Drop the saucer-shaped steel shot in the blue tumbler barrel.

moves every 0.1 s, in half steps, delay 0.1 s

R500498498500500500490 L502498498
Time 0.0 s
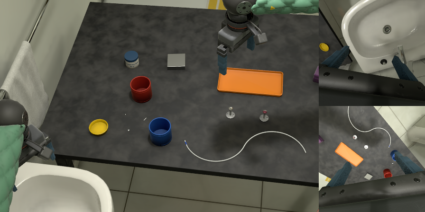C551 R538766496500600500430500429110e663733500 L405779422500600500430500428110e407744297

R492504499
R478512500500500500487
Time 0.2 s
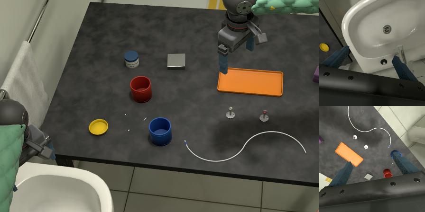C551 R538766496500600500430500429100e663733500 L405779422500600500430500428110e407744297

R458526502
R442538503500500500490
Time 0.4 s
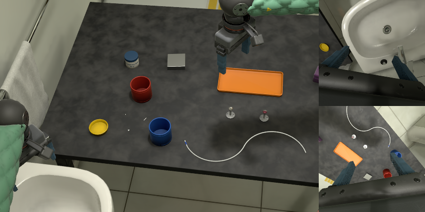C551 R534769497500600500430500429090e659733501 L405779422500600500430500428110e407744297

R430550504e427484515
R420556505502500500490e415484516
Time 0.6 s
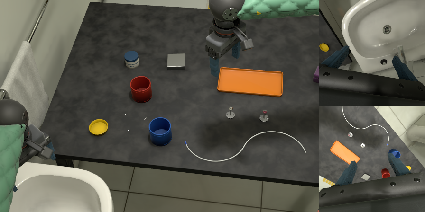C551 R527774498500600499430500429079e653731502 L405779422500600500430500428110e407744297

R414560506e407488517
R414562506500500502490e405496519
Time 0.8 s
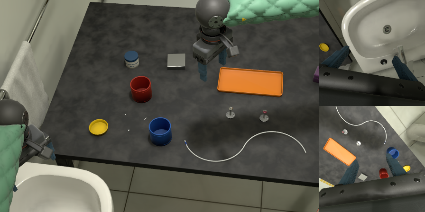C551 R520779498501600500430500429069e649730503 L405779422500600500430500428110e407744297

R414566506e401500517
R414564508500500502490e401504517
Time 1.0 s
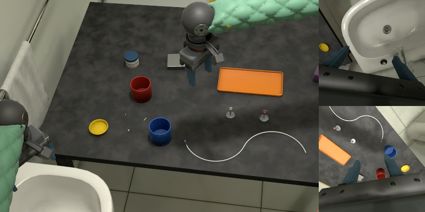C551 R511786499500600499430500429059e640729504 L405779422500600500430500428110e407744297

R414566506e399510515
R416566506500500502490e397514514
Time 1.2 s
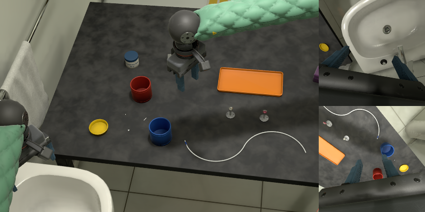C551 R500795500500600499430500428049e626729506 L405779422500600500430500428110e407744297

R418568508e399518513
R420564507502500502490
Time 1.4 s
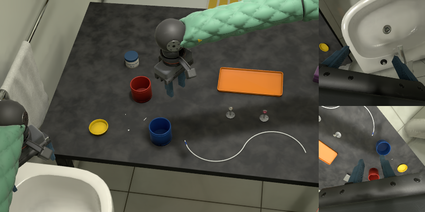C551 R491802501500600499430500428039e617731507 L405779422500600500430500428110e407744297

R420568507
R420570507
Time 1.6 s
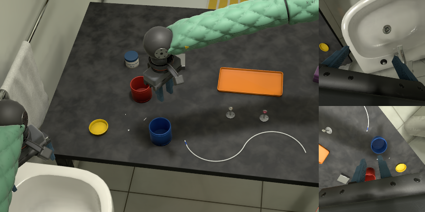C551 R483809502500600500430500428029e608733508 L405779422500600500430500428110e407744296

R420574507e398536503
R424574507e400538501
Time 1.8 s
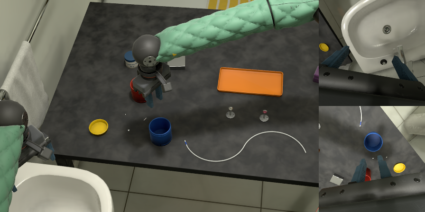C551 R474817503500600500430500428029e599736509 L405779422500600500430500428110e407744296

R428576507e404544501
R430580506e406550501
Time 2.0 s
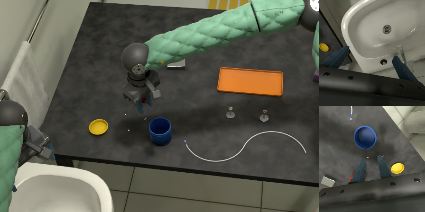C551 R469823503500600500430500428029e594737509 L405779422500600500430500428110e407744297

R440578506e416552500
R452574506e426554501
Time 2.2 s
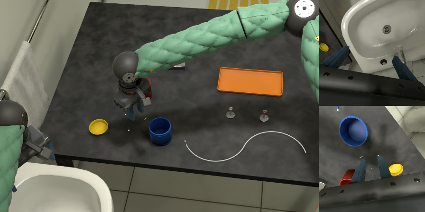C551 R460834504500600500430500428029e582743508 L405779422500600500430500428110e407744296

R466564505e442548501
R478556504e452542500
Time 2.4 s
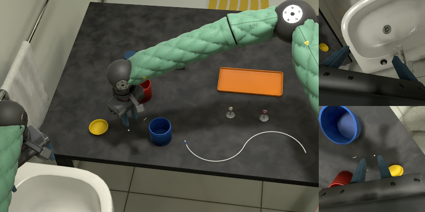C551 R456840505500600500430500428029e579745508 L405779422500600500430500428110e407744296

R488540501
R496528500
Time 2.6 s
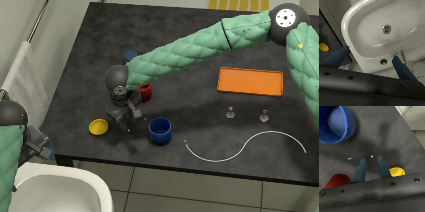C551 R454846505500600500430500428029e575749509 L405779422500600500430500428110e407744296

R500514500
hold
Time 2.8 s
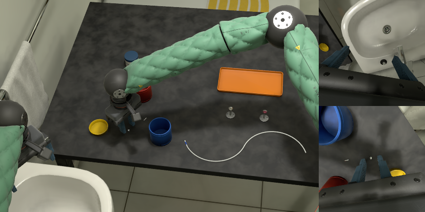C551 R454848505500600500430500428029e574750509 L405779422500600500430500428110e407744296

hold
hold
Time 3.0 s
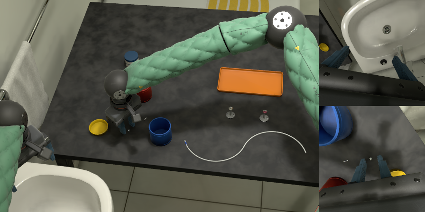C551 R454848505500600500430500428029e574751509 L405779422500600500430500428110e407744296

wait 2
R504496502
R506494501
hold
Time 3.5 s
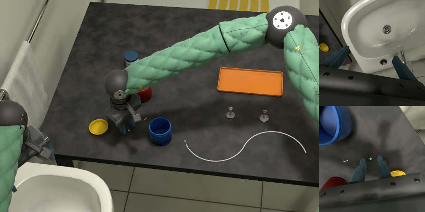C551 R454848505500600500430500428029e574751509 L405779422500600500430500428110e407744296

hold
L502496500
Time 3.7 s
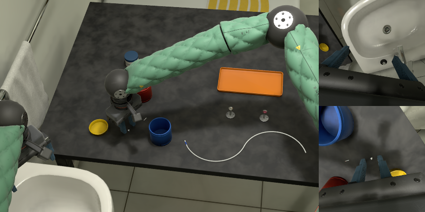C551 R454848505500600500430500428029e575751509 L405779422500600500430500428110e407744296

hold
R502500500
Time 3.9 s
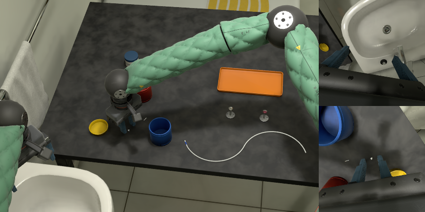C551 R454848505500600500430500428029e575751509 L405779422500600500430500428110e407744296

R502504502
R504506502
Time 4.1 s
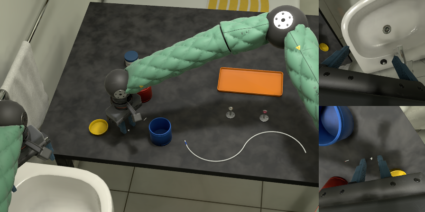C551 R454848505500600500430500428029e574751509 L405779422500600500430500428110e407744296

R504508502
R504508502
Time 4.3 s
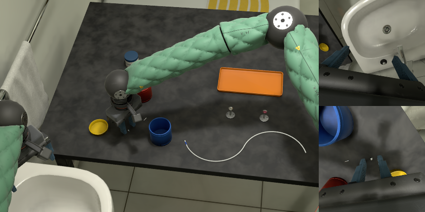C551 R454849505500600500430500428029e574751509 L405779422500600500430500428110e407744296

R502508502
R502506502
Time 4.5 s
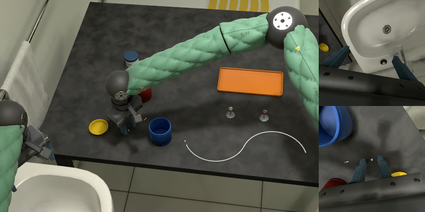C551 R454851506500600500430500428029e574752509 L405779422500600500430500428110e407744296

R502506502
R504506502
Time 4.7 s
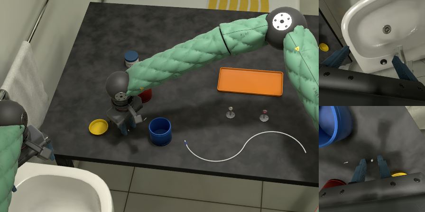C551 R454852506500600500430500428029e574753510 L405779422500600500430500428110e407744296

R504506500
R502506500
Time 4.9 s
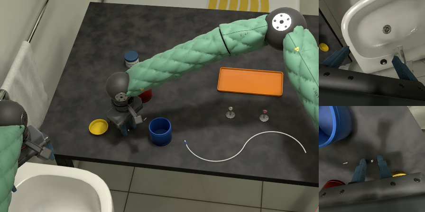C551 R454853506500600500430500428029e574753510 L405779422500600500430500428110e407744296

R502506500
R502506500
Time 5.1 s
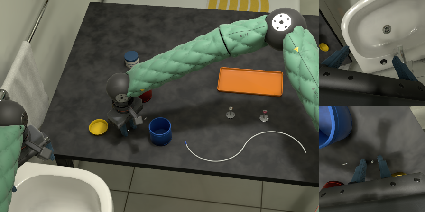C551 R454853506500600500430500428029e574753510 L405779422500600500430500428110e407744296

R502498500
hold
hold
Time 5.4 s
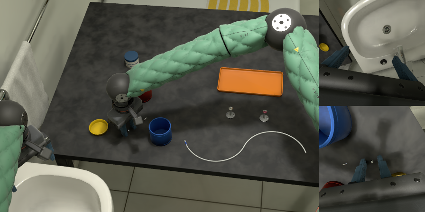C551 R454853506500600500430500428029e574754510 L405779422500600500430500428110e407744297

hold
R504498500500500500500
hold
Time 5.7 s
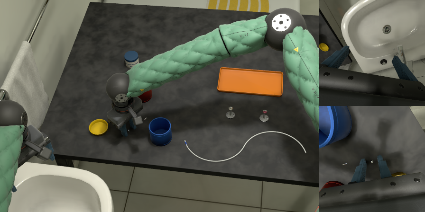C551 R454853506500600500430500428030e574754510 L405779422500600500430500428110e407744296

R504498500500500500486
hold
R502496500
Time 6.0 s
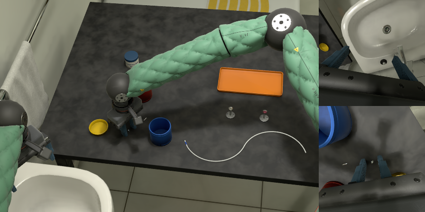C551 R454853506500600500430500428017e574754510 L405779422500600500430500428110e407744296

hold
R502496500500500500484
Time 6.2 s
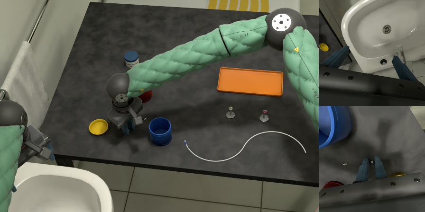C551 R454853506500600500430500428016e574754510 L405779422500600500430500428110e407744296

hold
hold
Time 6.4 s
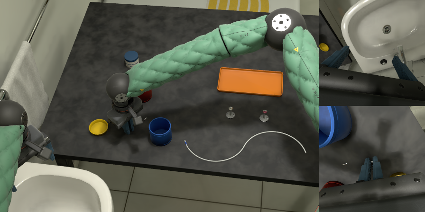C551 R454853506500600500430500428005e574754510 L405779422500600500430500428110e407744296

hold
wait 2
R502486500
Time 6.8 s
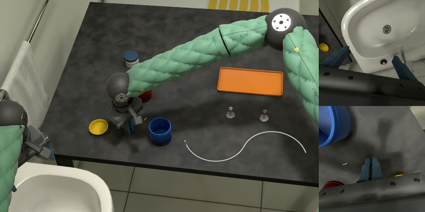C551 R454853506500600500430500428004e574754510 L405779422500600500430500428110e407744296

R504474500
R506456499
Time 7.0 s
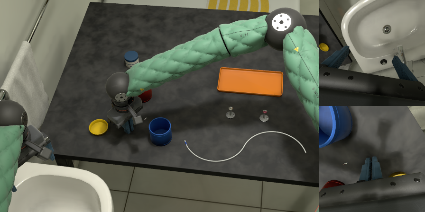C551 R454851506500600500430500428004e575753510 L405779422500600500430500428110e407744296

R510442497
R521430492e514474495
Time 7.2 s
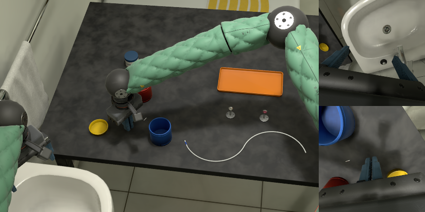C551 R455847506500600500430500428004e575752510 L405779422500600500430500428110e407744296

R537426487
R558432481
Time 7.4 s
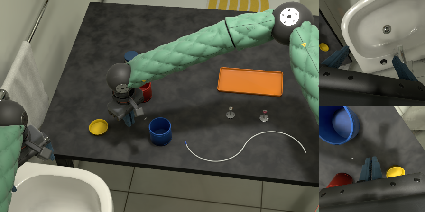C551 R457840505500600500430500428004e578748509 L405779422500600500430500428110e407744296

R574446477
R578468475e557488509
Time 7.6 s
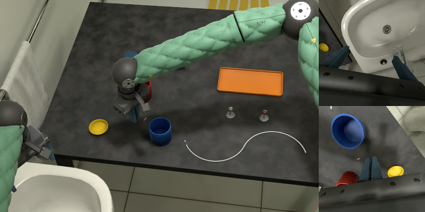C551 R465832502500600500430500428004e588743510 L405779422500600500430500428110e407744296

R574486475e549492508
R562502480e537500507
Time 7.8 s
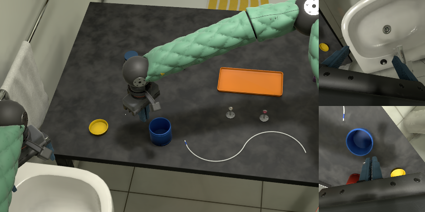C551 R471831500499600500430500428004e592742510 L405779422500600500430500428110e407744296

R551510483 L502498500
R533510487
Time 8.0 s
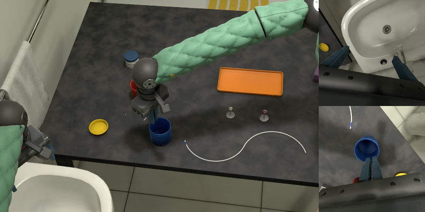C551 R478832498500600500430500428004e599741511 L405779422500600500430500428110e407744296

R521508492
R512504497
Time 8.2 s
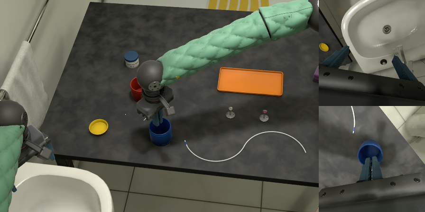C551 R480833497500600500430500428004e601741511 L405779422500600500430500428110e407744297

hold
hold
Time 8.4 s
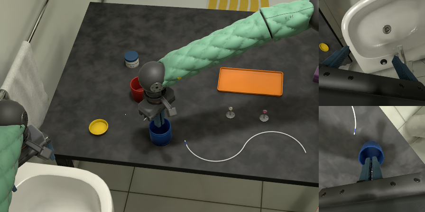C551 R481833497500600500430500428004e601741512 L405779422500600500430500428110e407744297

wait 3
R502498498
hold
R500498498
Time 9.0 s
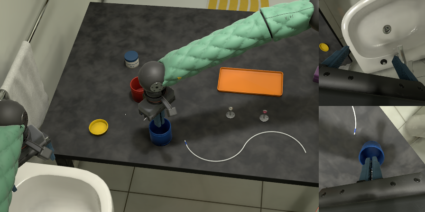C551 R481833497500600500430500428004e602741512 L405779422500600500430500428110e407744296

hold
hold
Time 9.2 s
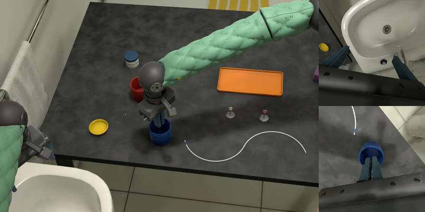C551 R480834497500600500430500428004e601741512 L405779422500600500430500428110e407744296

R504506502
R506518501
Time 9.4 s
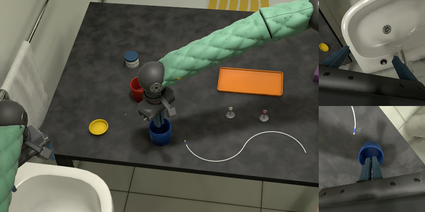C551 R480834497500600500430500428004e601741512 L405779422500600500430500428110e407744296

R504532502
R504538502e478522506
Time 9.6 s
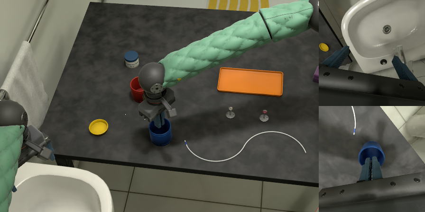C551 R481835497500600500430500428004e601742512 L405779422500600500430500428110e407744296

R502540500e476522506
R502534500e478522506
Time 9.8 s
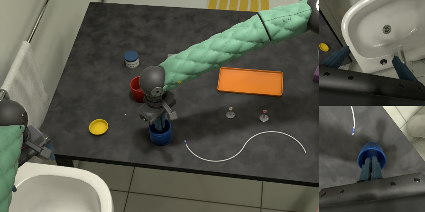C551 R481841497500600500430500428004e600744513 L405779422500600500430500428110e407744297

R502526500e480520506
R502518500500500500510
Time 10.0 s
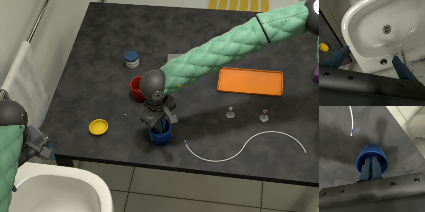C551 R481844497500600500430500428004e599746513 L405779422500600500430500428110e407744296

R502510498
hold
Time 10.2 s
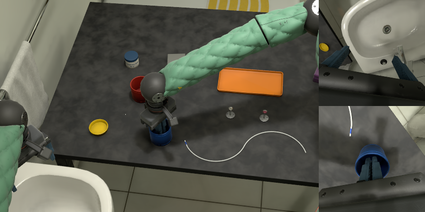C551 R481846497500600500430500428005e599746513 L405779422500600500430500428110e407744296

hold
hold
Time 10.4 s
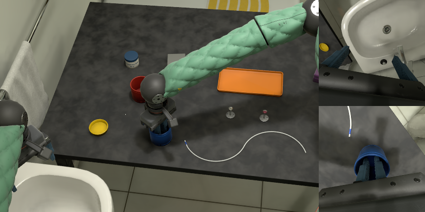C551 R481847497500600500430500428014e599746513 L405779422500600500430500428110e407744296

hold
hold
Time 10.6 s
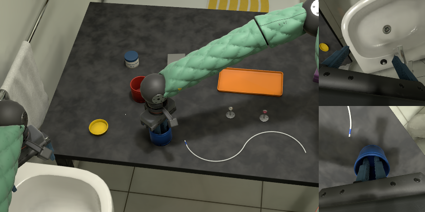C551 R481847497500600500430500428014e599746513 L405779422500600500430500428110e407744296

R502480500
R502462500
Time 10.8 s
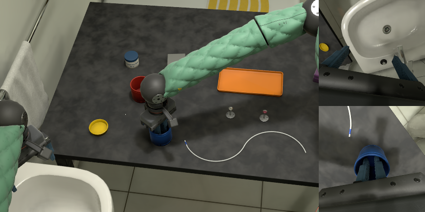C551 R481846497500600500430500428014e599746513 L405779422500600500430500428110e407744296

R502444500
R502434498e501482492
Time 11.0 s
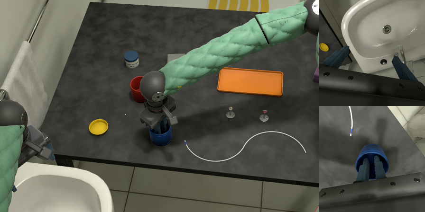C551 R481843497500600500430500428014e600745513 L405779422500600500430500428110e407744296

R502418500e503472488
R502410500500500500540e503472488
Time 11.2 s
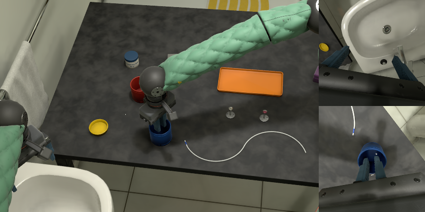C551 R481837497500600500430500428014e601743512 L405779422500600500430500428110e407744296

R502414500500500500540e503476490
R502430498500500500540e497484492
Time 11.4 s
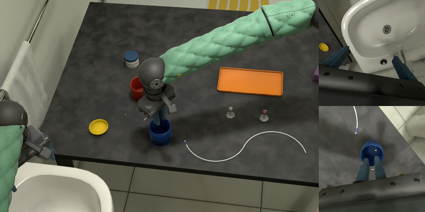C551 R481828497500600500430500428014e603739511 L405779422500600500430500428110e407744296

R502448500500500500540e493490495
R502462500500500500540e492494497
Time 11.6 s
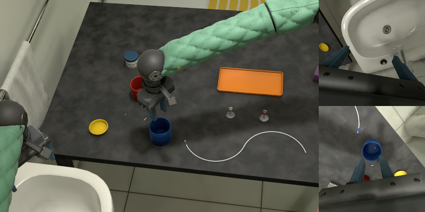C551 R481819497500600500430500428057e605735509 L405779422500600500430500428110e407744296

R502478500500500500540
R502490500500500500525
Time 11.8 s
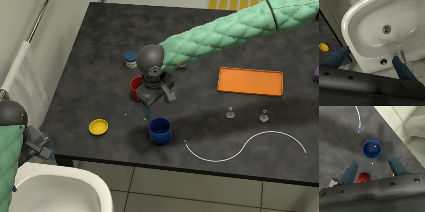C551 R481816497500600500430500428095e605734509 L405779422500600500430500428110e407744297

hold
hold
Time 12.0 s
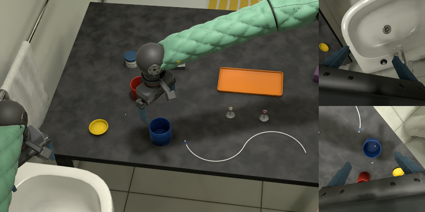C551 R481816497500600500430500428110e605734509 L405779422500600500430500428110e407744297

hold
hold
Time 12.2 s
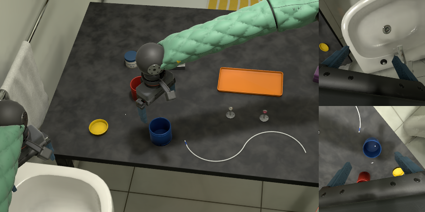C551 R481816497500600500430500428110e605734509 L405779422500600500430500428110e407744296

hold
hold
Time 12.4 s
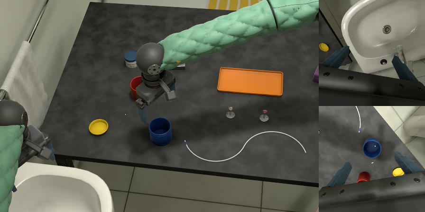C551 R481816497500600500430500428110e605734509 L405779422500600500430500428110e407744296

hold
hold
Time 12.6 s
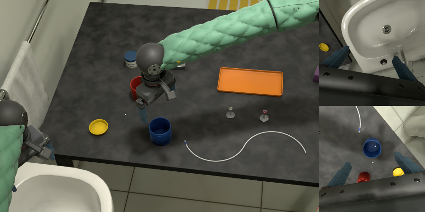C551 R481816497500600500430500428110e605734509 L405779422500600500430500428110e407744296

hold
hold
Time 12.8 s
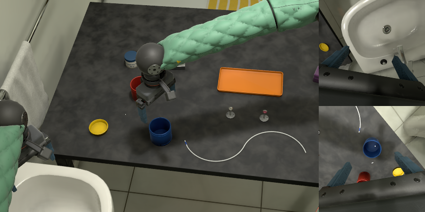C551 R481816497500600500430500428110e605734509 L405779422500600500430500428110e407744296

done
